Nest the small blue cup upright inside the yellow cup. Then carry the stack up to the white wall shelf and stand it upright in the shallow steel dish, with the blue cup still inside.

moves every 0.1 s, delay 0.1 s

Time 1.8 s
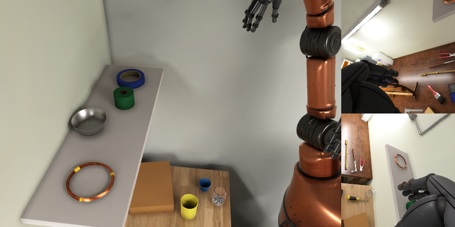C540 R565582447500600500422500437081t513490603i518589604m503590605r489590602e616602462 L581595348500600500579500562081t513510603i518411604m503411605r489410602e647609366

hold
Rm500499500
Ri498500500m500484499r500491501
Ri496500500m500463488r500464495
Ri496500500m501452468r502446473
Ri497500500m502463463r502456456
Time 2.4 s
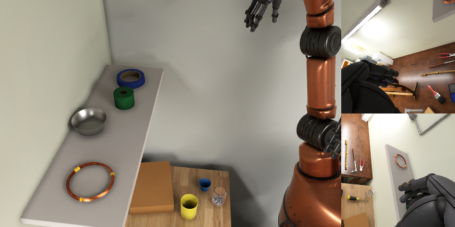C540 R565582447500600500422500437069t513490603i514589604m504553594r489555597e616602462 L581595348500600500579500562081t513510603i518411604m503411605r489410602e647609366

Rm502483472r502479460
hold
Rm500499494
Rt500501500i500499500m500500496r500500497
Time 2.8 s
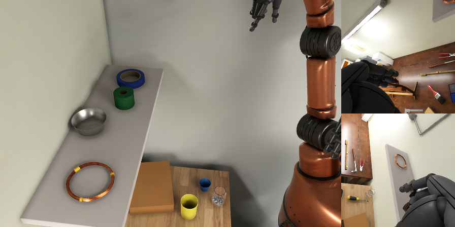C540 R565582447500600500422500437060t513489603i513589604m505536565r491534557e616602462 L581595348500600500579500562081t513510603i518411604m503411605r489410602e647609366

R498504501500501500500t500511501i500489501
R495510502500502499500t500514501i500486501
R490522504500505499500t500515501i500485501
R484535506500508499500t500512500i500487500
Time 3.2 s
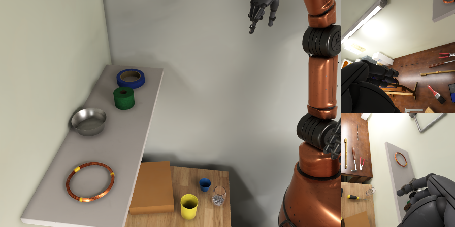C540 R562587447501600500420501440041t513502605i513575605m505537563r491534556e622602466 L581595348500600500579500562081t513510603i518411604m503411605r489410602e647609366

R480544508499510498500t500513500i500487500
R478547509499511498500t500513500i500488500
R476549508500511498500t500511500i500488500
R476549508500511498500t500509500i500495500
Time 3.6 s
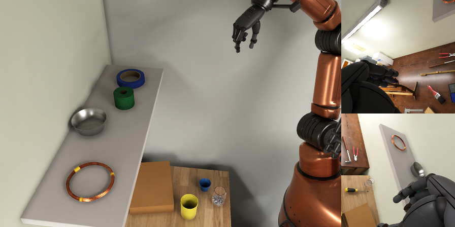C540 R552607450504600499412503453019t513517605i513560605m505537563r491534556e633603470 L581595348500600500579500562081t513510603i518411604m503411605r489410602e647609366

R477549508500511497500t500508500i500495500
R478549508500511497500t500503500i500497500
R477549508500511498500i500498500
R477548508500511499500t501508498i501490498m500500499r500500499
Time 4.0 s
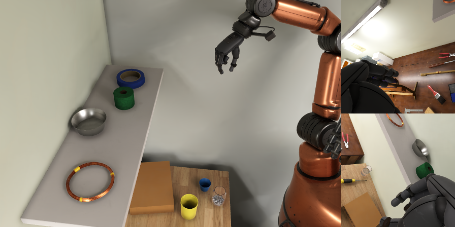C540 R542628453508600498405507468011t513523605i513555605m505537563r491534556e633603470 L581595348500600500579500562081t513510603i518411604m503411605r489410602e647609366

R478549508500511498500t500501500i500498500m500500499r501500500
R480550508500510498500t500509498i500492498m500500499r500500499
R482551508500510499500t499498501i499504501m500500501r500500501
R485551508500509500500m500500501
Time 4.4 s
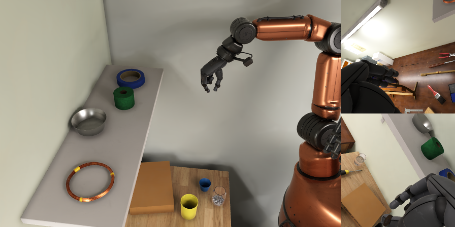C540 R533650457510599496402509483002t513529604i513549604m505537562r492534555e628603468 L581595348500600500579500562081t513510603i518411604m503411605r489410602e647609366

R487551508500508500500
R489552507500508500500t500498500
R492553507500508500500
R494553507501507501500r500500499
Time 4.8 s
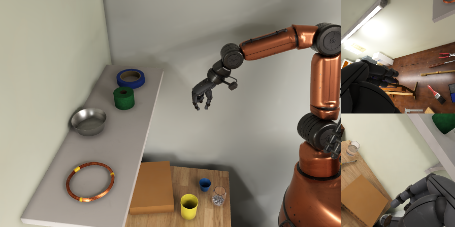C540 R528673459510599495401510495008t512525605i513554606m505537563r492534556e621603467 L581595348500600500579500562081t513510603i518411604m503411605r489410602e647609366

R497553507501506501500
R499553506501505502500
R502553506501504503500
R505553505501504503500
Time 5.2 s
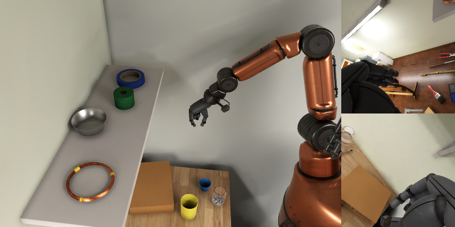C540 R526697462507600495400507503008t513525604i513554606m505537563r492534555e611605466 L581595348500600500579500562081t513510603i518411604m503411605r489410602e647609366

R507552505501503503500
R509550504501502503500
R511548505501502504500
R514549505502501504500e461517490
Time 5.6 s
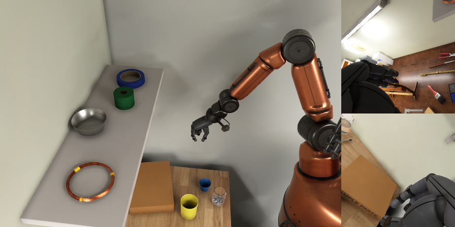C540 R530719464502600496400503506008t513525604i513554606m505537563r492534555e597610464 L581595348500600500579500562081t513510603i518411604m503411605r489410602e647609366

R516551505502500504500
R517550503502499505500
R518550504502500505500
R518551504502500505500
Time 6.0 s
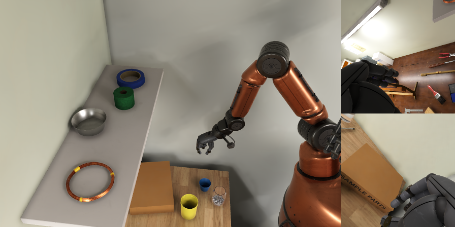C540 R537742466496600498400496506008t513525604i513554606m505537563r492534555e577623460 L581595348500600500579500562081t513510603i518411604m503411605r489410602e647609366

R517551504501500505500
R517551504501499505500
R517550504502499505500
R517548503502500505500
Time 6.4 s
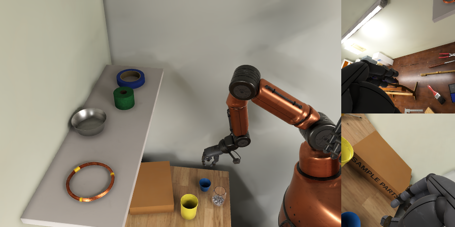C540 R544764467489599500401489505008t513525604i513554606m505537563r492534555e560648461 L581595348500600500579500562081t513510603i518411604m503411605r489410602e647609366

R515540502501500504500
R511528502501500503500
R506516501 L501499500
hold
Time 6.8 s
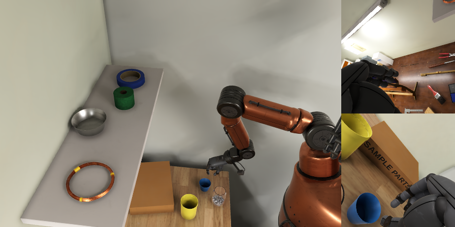C540 R549778468485599501401485506008t513525604i513554606m505537563r492534555e555666463 L581595348500600500579500562081t513510603i518411604m503411605r489410602e647609366

R500501500
hold
hold
R500504499t500502499i500497499
R500510498500499501500t501507498i501492498m500500498r500500499
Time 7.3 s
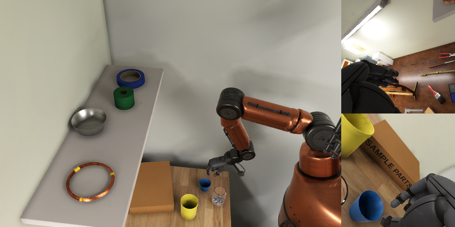C540 R549778468485599501401485506008t513525604i513554606m505537563r492534555e555667463 L581595348500600500579500562081t513510603i518411604m503411605r489410602e647609366

R499517498t500503499i500496499m500500499r500500501
R499522498500499500500t501507498i501493498m500500498r500500499
R500522498t501512497i502489496m500500497r500500497
R500519499t501512496i502489495r500500497
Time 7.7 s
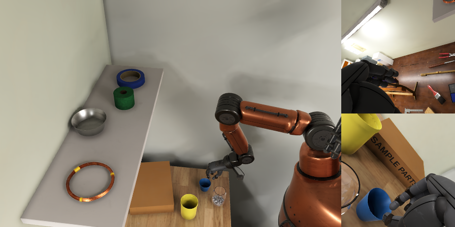C540 R548786467484599501401484504000t513531603i514547604m505537561r492534555e554676463 L581595348500600500579500562081t513510603i518411604m503411605r489410602e647609366

R500514499t499493502i499508502m500500502r500500501
R501510499r500500503
R500505500
hold
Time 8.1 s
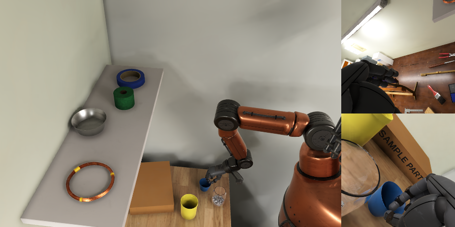C540 R548792467484599501401484504002t513529604i513550604m505537562r492534555e554681463 L581595348500600500579500562081t513510603i518411604m503411605r489410602e647609366

hold
hold
R500500501t500504501i500497501
hold
R500500501t500504500i500496500
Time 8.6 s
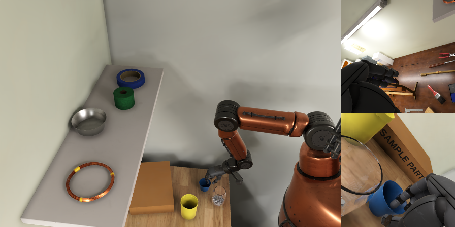C540 R548792467484599501401484504004t513527605i513551606m505537562r492534556e554681463 L581595348500600500579500562081t513510603i518411604m503411605r489410602e647609366

Rt500506500i501494500
Rt500506500i501494500
Rt500505500i501494500
Rt500502499
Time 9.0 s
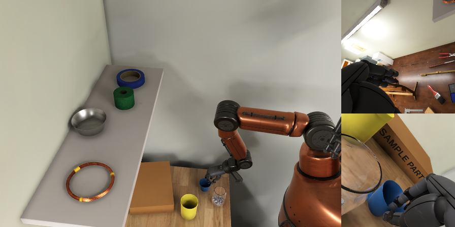C540 R548792467484599501401484504000t513533605i514546606m505537562r492534556e554681463 L581595348500600500579500562081t513510603i518411604m503411605r489410602e647609366

Rt501506497i501492497m500500498r500500498
R501499500t501508497i501492497m500500497
R501494500t501510497i501492497r500500497
R500485500500500499500m500500497
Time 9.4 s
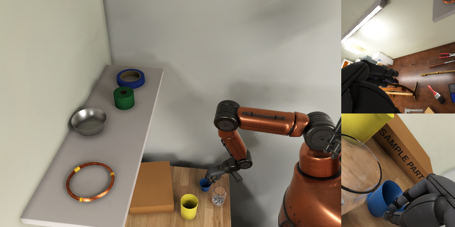C540 R548792467484599501401484504000t513533604i514544606m505537560r492534554e554680463 L581595348500600500579500562081t513510603i518411604m503411605r489410602e647609366

R499472500501501497500t501508497m500500497r500500498e499467492
R499460500502502494500r500500498
R498453498502504492500
R496451496502504490500m500500497r500500498
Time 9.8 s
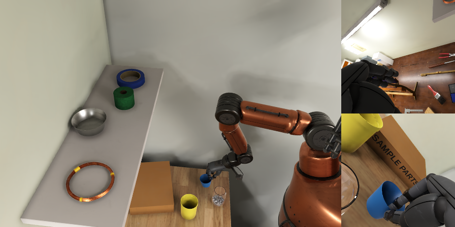C540 R548778468491600503401490506000t512534604i514544606m506537557r492534551e556660459 L581595348500600500579500562081t513510603i518411604m503411605r489410602e647609366

R490455487502505489500
R482462477502505488500
R476477468502505488500t501508498r500501498
R471490461503505489500
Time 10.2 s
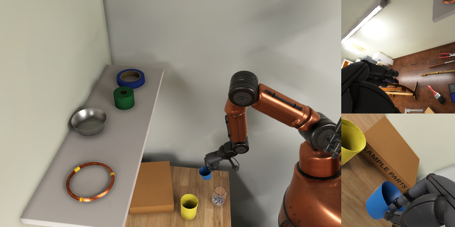C540 R543760460507600506401506513000t512534604i514544606m506537555r492534550e564637448 L581595348500600500579500562081t513510603i518411604m503411605r489410602e647609366

R469498458503504490500
R469501458502504490500
R471503460502504491500
R474502463501503493500
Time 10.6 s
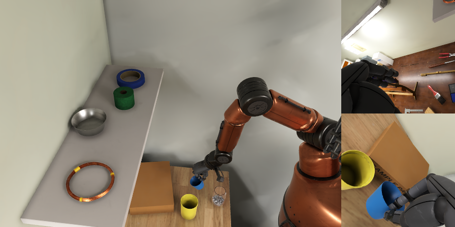C540 R531760442523597509404521520000t512534605i514545606m506537554r492535548e565638424 L581595348500600500579500562081t513510603i518411604m503411605r489410602e647609366

R480501473501502495500
R488501484501502496500
R495500493
R499500498
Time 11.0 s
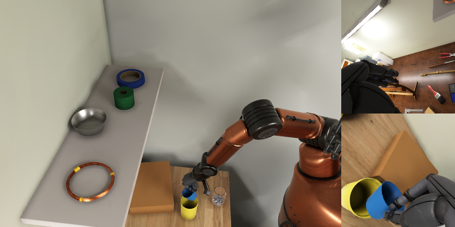C540 R524760432531595510407528523000t512534605i514545606m506537554r492535548e567642411 L581595348500600500579500562081t513510603i518411604m503411605r489410602e647609366

hold
hold
hold
hold
R500499501
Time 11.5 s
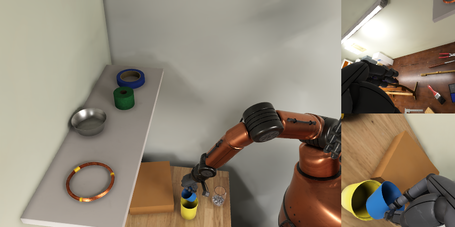C540 R524760431531595510407528523000t512534605i514545606m506537554r492535548e567642411 L581595348500600500579500562081t513510603i518411604m503411605r489410602e647609366

hold
R501500501
R501500501
hold
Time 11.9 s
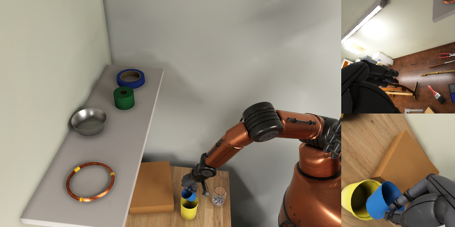C540 R524760432531595510407528523000t512534605i514545606m506537554r492535548e567642411 L581595348500600500579500562081t513510603i518411604m503411605r489410602e647609366

hold
R501507498501500500500
R501515497
R501525497501499500500
R501531499501499499500
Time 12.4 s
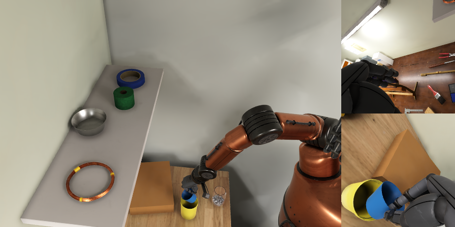C540 R524765431531595511407527523000t512534605i514545606m506537554r492535548e565648410 L581595348500600500579500562081t513510603i518411604m503411605r489410602e647609366

R501529500
R501523500
R501518500
R500516500
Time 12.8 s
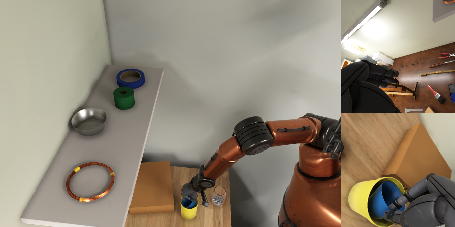C540 R525777431531594512407528523000t512534605i514545606m506537554r492535548e562657409 L581595348500600500579500562081t513510603i518411604m503411605r489410602e647609366

R501516500
R500516500
R500515500
R500512500
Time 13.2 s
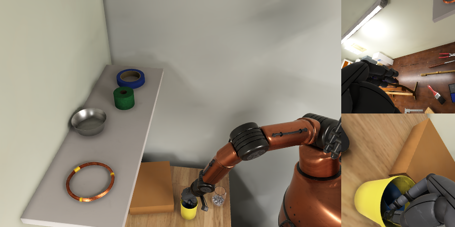C540 R524784431531594512407528523000t512534605i514545606m506537554r492535548e560663410 L581595348500600500579500562081t513510603i518411604m503411605r489410602e647609366

R501507500
hold
hold
hold
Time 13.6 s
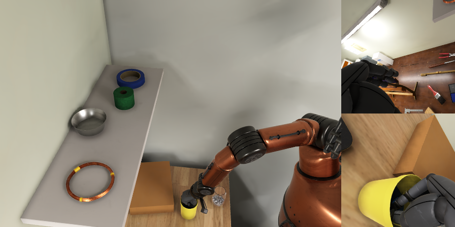C540 R525786431531594512407528523000t512534605i514544606m506537554r492535548e560665410 L581595348500600500579500562081t513510603i518411604m503411605r489410602e647609366

hold
Rt502506498i501494498r500501500
R499499499t500502499i500498499r500501500
R498499499t500499500i500501500r500499500
Rt500497500i500503500r500499500
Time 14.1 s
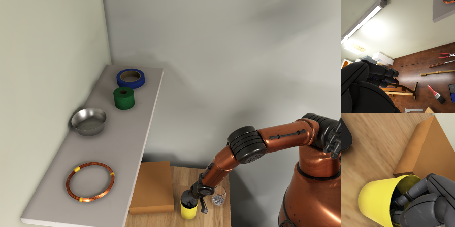C540 R524786430531594512407528523000t512533605i514545606m506537554r492536548e560665409 L581595348500600500579500562081t513510603i518411604m503411605r489410602e647609366

Rt500496500i499504500
R500500500
Rm500500502r500500502
Rm500499502r500500503
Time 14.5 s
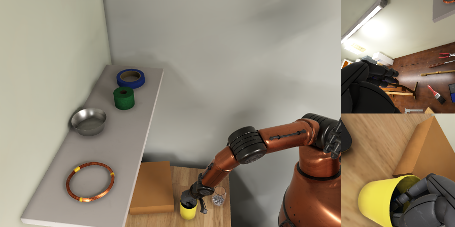C540 R524786430531594512407528523001t512529605i513549606m506537554r492535548e560665409 L581595348500600500579500562081t513510603i518411604m503411605r489410602e647609366

Ri500501500m500499502
R500499500t500497500i499504500m500500502r500500502
R499496500i500504500m500501503r500499503
R498492500i500503500m500501503r500499503
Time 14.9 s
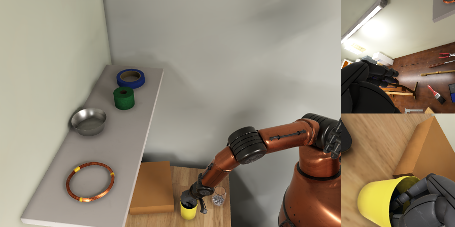C540 R524786430531594512407528523003t512528605i513551606m506536557r492534551e560665409 L581595348500600500579500562081t513510603i518411604m503411605r489410602e647609366

R499488500m500501503r500500503
R499485500r500500502
R499481501498501502500t501500500m500500502
R499477502496502503500r500500501
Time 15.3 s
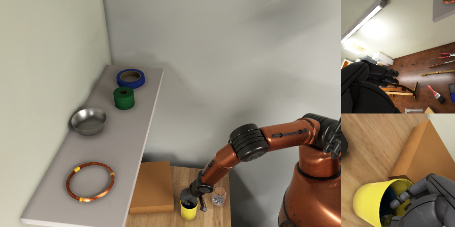C540 R523781430531594512407528523006t512526605i513553606m506537560r492534555e561659410 L581595348500600500579500562081t513510603i518411604m503411605r489410602e647609366

R500479502492503505500
R501483502489503507500m500500501
R501485503488503508500
R500487503488503507500
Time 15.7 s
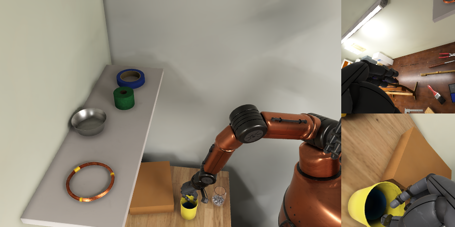C540 R523772431523597498406523524006t513526605i513553606m506537562r492534555e559648428 L581595348500600500579500562081t513510603i518411604m503411605r489410602e647609366

R500490501491503505500
R500493500494502504500
hold
hold
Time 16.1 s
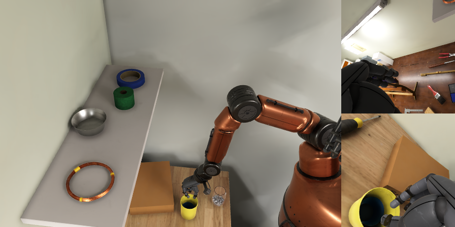C540 R522768431515598486405518525006t513526605i513553606m506537562r492534555e559645439 L581595348500600500579500562081t513510603i518411604m503411605r489410602e647609366

hold
hold
Rt500498500i499503500m500500501
Rt499485502i499518500m499502509r500500505
Rt497466499i499539495m497522530r499507525
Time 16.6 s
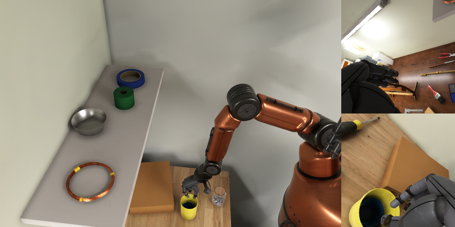C540 R522768431515598485405519525012t513523605i512557606m505537564r492534556e559646439 L581595348500600500579500562081t513510603i518411604m503411605r489410602e647609366

Rt499453490i501548487m497554532r497540541
Rt501456483i502540484m497567519r498564531
Ri505522488m500551502r499565510
Ri505509494
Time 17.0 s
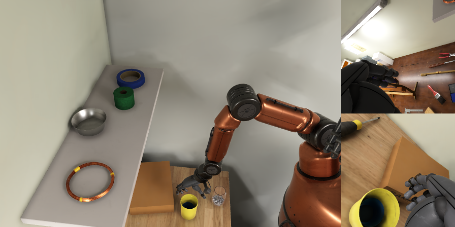C540 R522768431515598485405519525081t512475595i514607592m502599596r489589597e559646439 L581595348500600500579500562081t513510603i518411604m503411605r489410602e647609366

Rm501511495
Rt500498497m501506497r500510495
R501500500500501501500t500506505i500487509m500490508r500492507
R501500501499503502500t500512509i500487509m500489509
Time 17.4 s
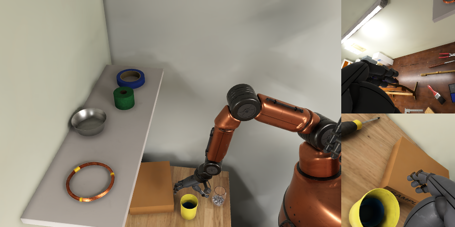C540 R522768431515598485405518525081t513470590i518607592m503608593r489607591e559646439 L581595348500600500579500562081t513510603i518411604m503411605r489410602e647609366

R502501501497506504500i500487509m500488509r500488508
R502501501495510507500t500508505i500496503r500495503
R503502502494513509500t500505503i500497503m500495503r500497502
R503503502494514511500t500504502i500497501
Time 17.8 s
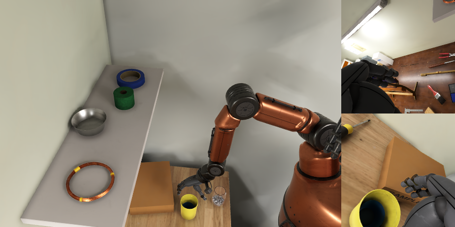C540 R522769431503597477408512537081t513481599i518596600m503596602r489595599e558647443 L581595348500600500579500562081t513510603i518411604m503411605r489410602e647609366

R503503501493515511500t500501501i500497501m500498501
R503503501493515511500t500500499i500495502m500498501
R502503501493515510500t500499500i500500501m501500500
R503503501493514510500t500501500i500501500m500499500
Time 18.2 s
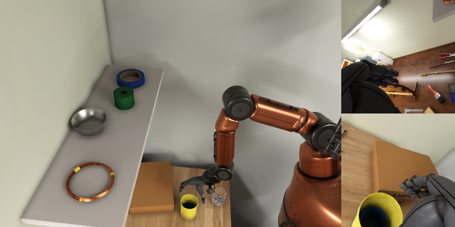C540 R523770431482593469417503556081t513483600i518592602m503593603r490594600e556653446 L581595348500600500579500562081t513510603i518411604m503411605r489410602e647609366

R503503501494514511500t500506502i500498500m500499500
R503504501494515511500t500502501i500500499m500501500
R503504500493515511500
R503504500493514511500
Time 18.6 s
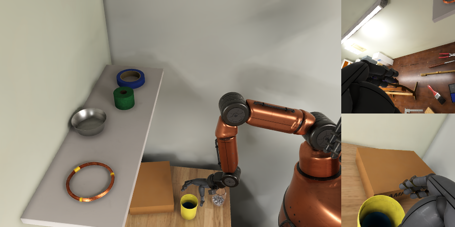C540 R523772432461585466432498573081t513486601i518592602m503594603r490594600e554662447 L581595348500600500579500562081t513510603i518411604m503411605r489410602e647609366

R502504500493514511500i500501500
R502505501493514511500
R502506500493513511500
R501507499493513512500
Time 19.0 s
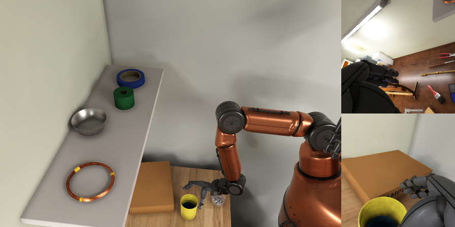C540 R523774432441573467449498586081t513485601i518594602m504594603r490594600e552672447 L581595348500600500579500562081t513510603i518411604m503411605r489410602e647609366

R501508499493513513500
R500510499493511513500
R499513499493509514500
R497517498494505515500
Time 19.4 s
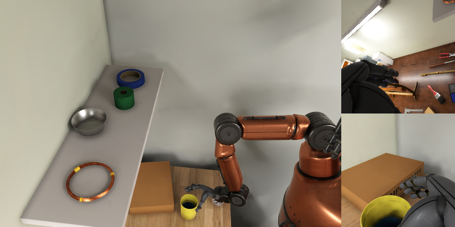C540 R522778432423557471465500594081t513485601i518594602m504594603r490594600e552685446 L581595348500600500579500562081t513510603i518411604m503411605r489410602e647609366

R496517498495502513500
R497513499497500509500
R499507499498500505500
R500503500
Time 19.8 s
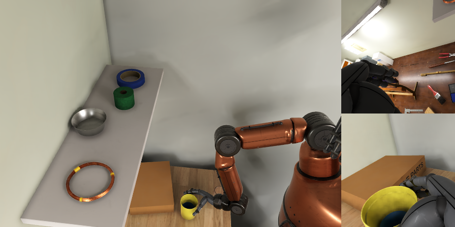C540 R521783431415543470467500594081t513485601i518594602m504594603r490594600e553697444 L581595348500600500579500562081t513510603i518411604m503411605r489410602e647609366

hold
hold
hold
R499500500t500511504i500489504m500487502r500488502
R498501501i500488504
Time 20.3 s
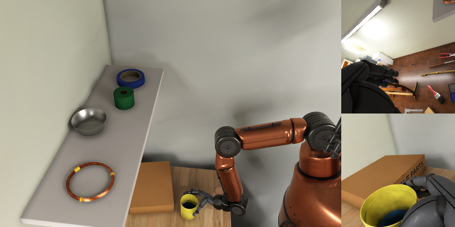C540 R521783431415543470467500594081t513487602i518592603m504592604r490592600e553697445 L581595348500600500579500562081t513510603i518411604m503411605r489410602e647609366

R498501501t500510503
Rt500507501i500493501m500494501r500493501
Rt500493498i500499500m500495500r500494500
Ri500501500r500494500
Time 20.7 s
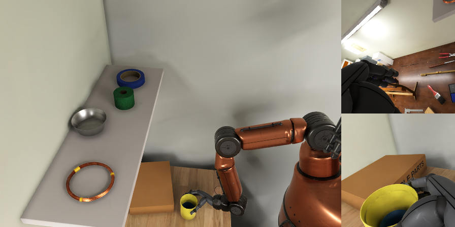C540 R520784431415543470467500594074t513494604i518581605m504580606r490579602e553697445 L581595348500600500579500562081t513510603i518411604m503411605r489410602e647609366

Rt500505501i500499500m500501500
Rt500515503i500496501m500502500
Rt500519503i500493501m500499500
Ri500493501m500497500r500497500
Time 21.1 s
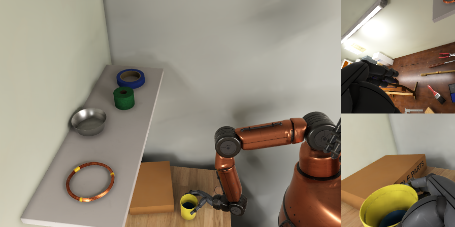C540 R520784431415543470467500594071t513497605i518581606m504581605r489578602e553697445 L581595348500600500579500562081t513510603i518411604m503411605r489410602e647609366

Rt500511501i500492501m500496500
R500496500r500495501e500497501 L501496500e501496500
R500489500e500491501 L501490500e501490500
R500482500i500494501e500484500 L500482500e495486502
R501477500e500478500 L500476500e489485504
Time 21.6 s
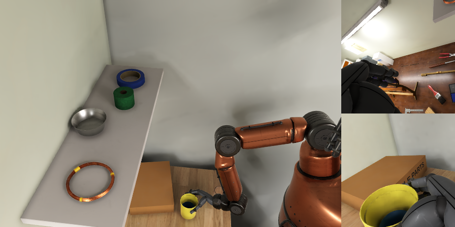C540 R520780431415543470467500594071t513497605i518580606m504580605r489577602e553693445 L581592348500600500579500562081t513510603i518411604m503411605r489410602e646606367

R500472500r500497500e499474500 L500472501e492482504
R500473500e499475500 L500473500e498479502
R500476500e500477500 L500475500e500478500
R501477500e500479500 L500475500e501478500
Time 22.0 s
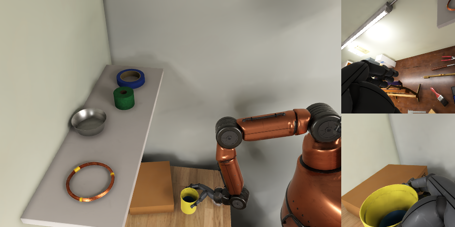C540 R520769431415543470467500594071t513497604i518580606m504580605r489577602e553682445 L581581348499600500579501562081t513510603i518411604m503411605r489410602e644597368

R501477500e500478500 L499475500e501478500
R500478500e500479499 L499476500e500478500
R500477500e500478499 L499476500e500478500
R500477500e500478500 L499476500e500478500
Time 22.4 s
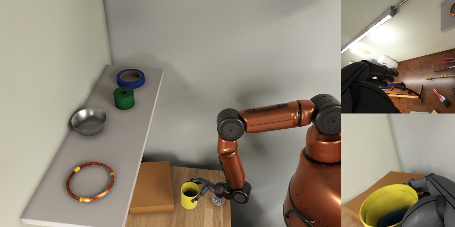C540 R520759431415543470467500594071t513497604i518580606m504580605r489577602e553672445 L581571348499600500579501562081t513510603i518411604m503411605r489410602e644587368

R500480500e501481500 L500478500e500478499
R501485500e501486499 L500483500e512473494
R501492500 L500491500e512482494
Le505495498
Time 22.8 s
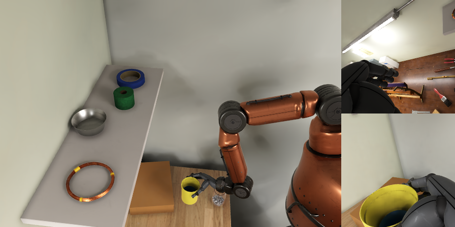C540 R520752431415543470467500594071t513497604i518580606m504580605r489577602e554665445 L581563348500600500579500562081t513510603i518411604m503411605r489410602e647577366

hold
hold
hold
R500497500
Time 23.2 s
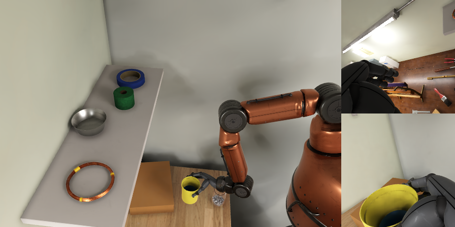C540 R520752431415543470467500594071t513497604i518580606m504580605r489577602e554665445 L581563348500600500579500562081t513510603i518411604m503411605r489410602e647577366

R500491499
R499483498
R498470497
R497458496500501501500
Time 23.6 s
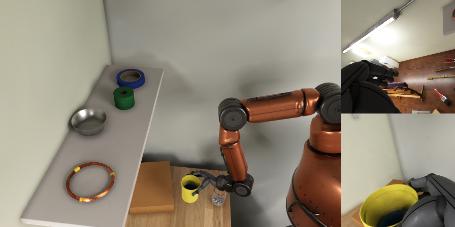C540 R520747431415543470467501594071t513497604i518580606m504580605r489577602e552659445 L581563348500600500579500562081t513510603i518411604m503411605r489410602e647577366

R496450495
R496447493t499511501r501497500
R495447493
R494447492
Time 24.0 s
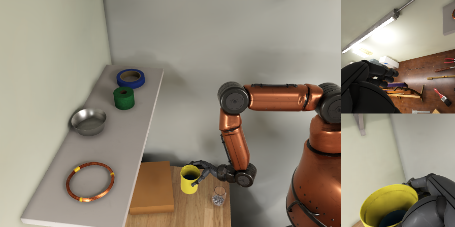C540 R518725428414543471468500595071t513497604i518580606m504580605r490577602e552638447 L581563348500600500579500562081t513510603i518411604m503411605r489410602e647577366

R494447492
R494447492
R493448491
R493448491
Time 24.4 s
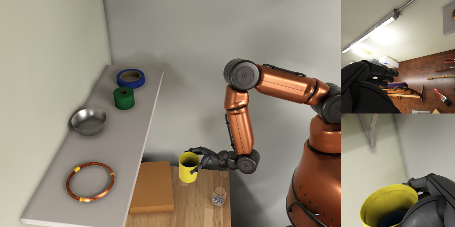C540 R516702425414543470467500595070t512497604i518580606m504580605r490577602e558616448 L581563348500600500579500562081t513510603i518411604m503411605r489410602e647577366

R493447491e524455507
R493448491500499500500
R493448492
R493448491
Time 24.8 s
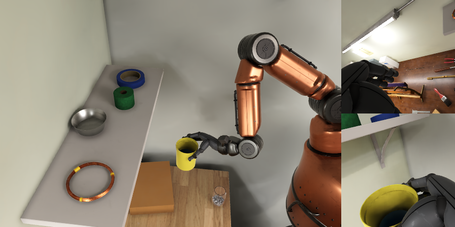C540 R513679421415543470466500594070t512497604i518580606m504580605r490577602e570597451 L581563348500600500579500562081t513510603i518411604m503411605r489410602e646577366

R493447491
R493447491
R493448491500499500500
R493448491
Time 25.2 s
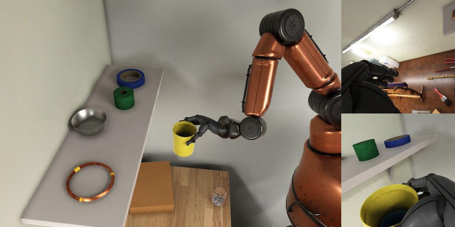C540 R510656417415543469466500594070t512497604i518580606m504580605r490577602e584583453 L581563348500600500579500562081t513510603i518411604m503411605r489410602e646577366

R493447491
R491448491500499500500
R484451492
R476455495500499500500t501511502r500497500
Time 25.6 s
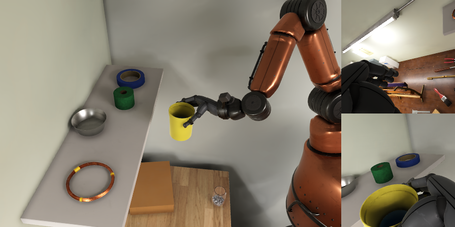C540 R506634413415543468464500593070t512497604i518580606m504580605r490577602e595577454 L581563348500600500579500562081t513510603i518411604m503411605r489410602e646577366

R466465497500498500500
R458476499500497500500
R454487502500496500500 L499500500
R453495504500496501500e474516499
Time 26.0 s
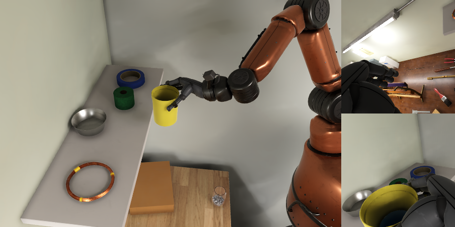C540 R491620411417543465461500592071t513496605i518580606m504580605r490577602e590579453 L581563348500600500579500562081t513510603i518411604m503411605r489410602e646577366

R452500505500497501500
R453502506500497500500
R453503505500497500500
R453503505499497501500
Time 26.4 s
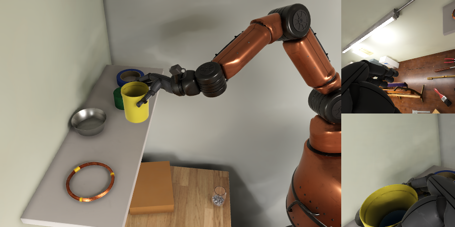C540 R470620413418543461457499590071t513496605i518580606m504580605r490577602e578588452 L581563348500600500579500562081t513510603i518411604m503411605r489410602e647577366

R453503504499497501500
R453503504500496500500
R453503503500496500500
R456502503500497500500
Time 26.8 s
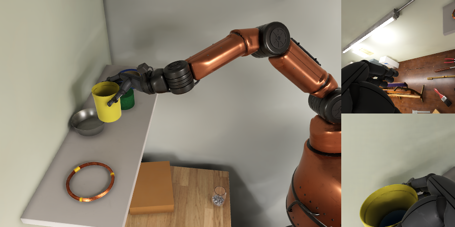C540 R449621414420543457453500588071t513496605i518580606m504580605r490577602e565602446 L581563348500600500579500562081t513510603i518411604m503411605r489410602e647577366

R468501502500498500500
R480501501500498501500
R491499500
R498499500
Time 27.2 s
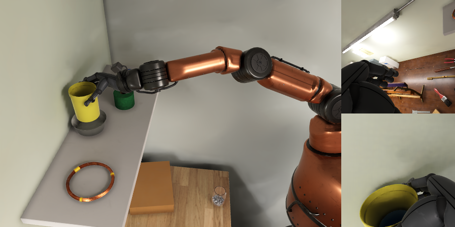C540 R437622415422543455450499587071t513496605i518580606m504580605r490577602e558615439 L581563348500600500579500562081t513510603i518411604m503411605r489410602e647577366

hold
hold
R501504501
R502510502500501499500
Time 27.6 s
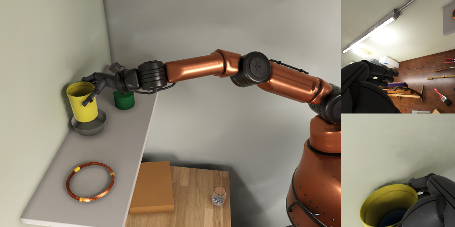C540 R437622415421542455450499587071t513496605i518580606m504580605r490577602e558615439 L581563348500600500579500562081t513510603i518411604m503411605r489410602e647577366

R503516502t499511501
R504518502500500499500
R503518502
R501515502
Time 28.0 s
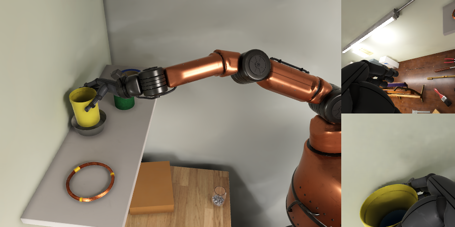C540 R438629416422543455450500587071t513496604i518580606m504580605r490577602e559614442 L581563348500600500579500562081t513510603i518411604m503411605r489410602e647577366

R501511500
R501508500
hold
hold
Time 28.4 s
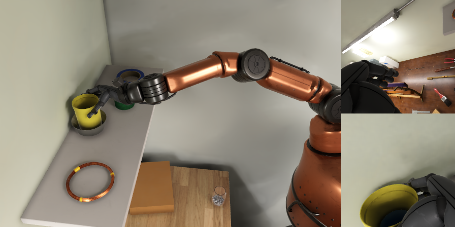C540 R438633416422543455450500587071t513496604i518580606m504580605r490577602e558614443 L581563348500600500579500562081t513510603i518411604m503411605r489410602e647577366

R500501500
hold
Rt500508501i500496500m500498500r500498500
R501500500t500503500i500499500m500499500r500499500
Rt500499500i500501500m500501500r500501500
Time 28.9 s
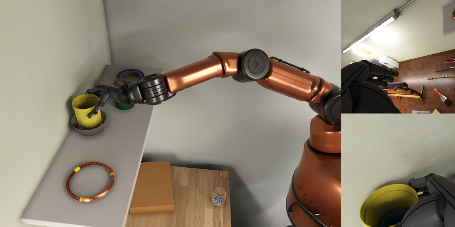C540 R438634416422543455450500587071t513496604i518579606m504580605r490577602e558614443 L581563348500600500579500562081t513510603i518411604m503411605r489410602e647577366

Rt500497500i500504500m500503500r500503500
R501500501t500495500i500504500m500506500r500505500
R502499501t500487495i500516494m500517496r500518496
R503497502t500484492m500515495r500515496
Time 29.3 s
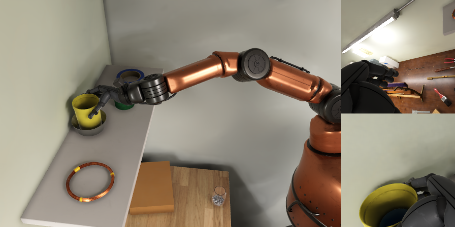C540 R438634416422544455450500587081t513491604i518584605m504584606r490582602e559614443 L581563348500600500579500562081t513510603i518411604m503411605r489410602e647577366

R507495504t500489494r500514496
R512493507t500497498
R520488512t500502501
R529484515
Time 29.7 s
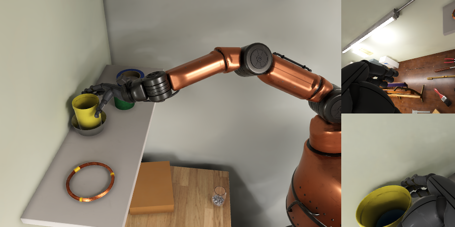C540 R442632418422544455450500587081t513479599i518597600m504597601r490598598e563606448 L581563348500600500579500562081t513510603i518411604m503411605r489410602e647577366

R536482516
R541483514
R542485510
R540487505
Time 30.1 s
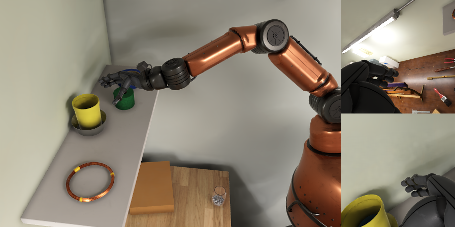C540 R457624425422543455450500587081t513481599i518598600m504597601r490598598e576590456 L581563348500600500579500562081t513510603i518411604m503411605r489410602e647577366

R530491503
R518495501
R508498501
hold
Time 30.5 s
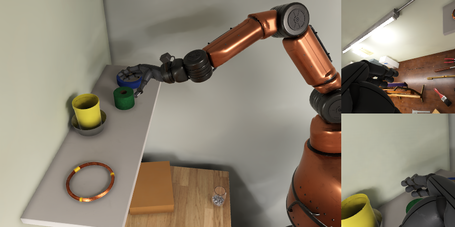C540 R469621426422543455450500586081t513481599i518598600m504598601r490598598e584584458 L581563348500600500579500562081t513510603i518411604m503411605r489410602e647577366

hold
R500500500500501500500
hold
R500499499500500500500
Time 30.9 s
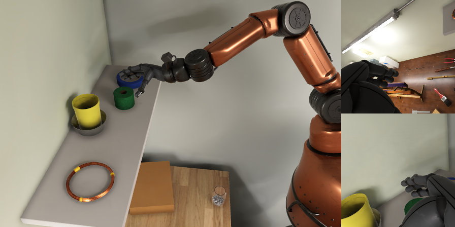C540 R469621426422544455450500587081t513481599i518598600m504598601r490598598e584584458 L581563348500600500579500562081t513510603i518411604m503411605r489410602e647577366

hold
hold
hold
R501500500
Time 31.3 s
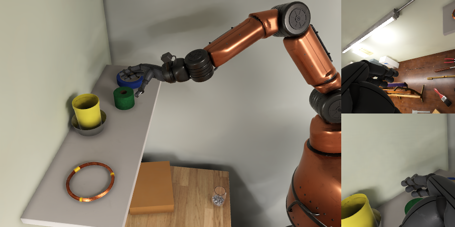C540 R469621426422544455450500587081t513481599i518598600m504598601r490598598e584584458 L581563348500600500579500562081t513510603i518411604m503411605r489410602e647577366

hold
hold
hold
hold
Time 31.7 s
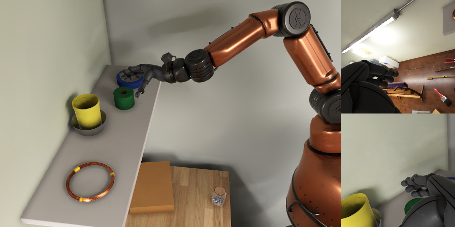C540 R469621426422544455450500587081t513481599i518598600m504598601r490598598e584584458 L581563348500600500579500562081t513510603i518411604m503411605r489410602e647577366

done
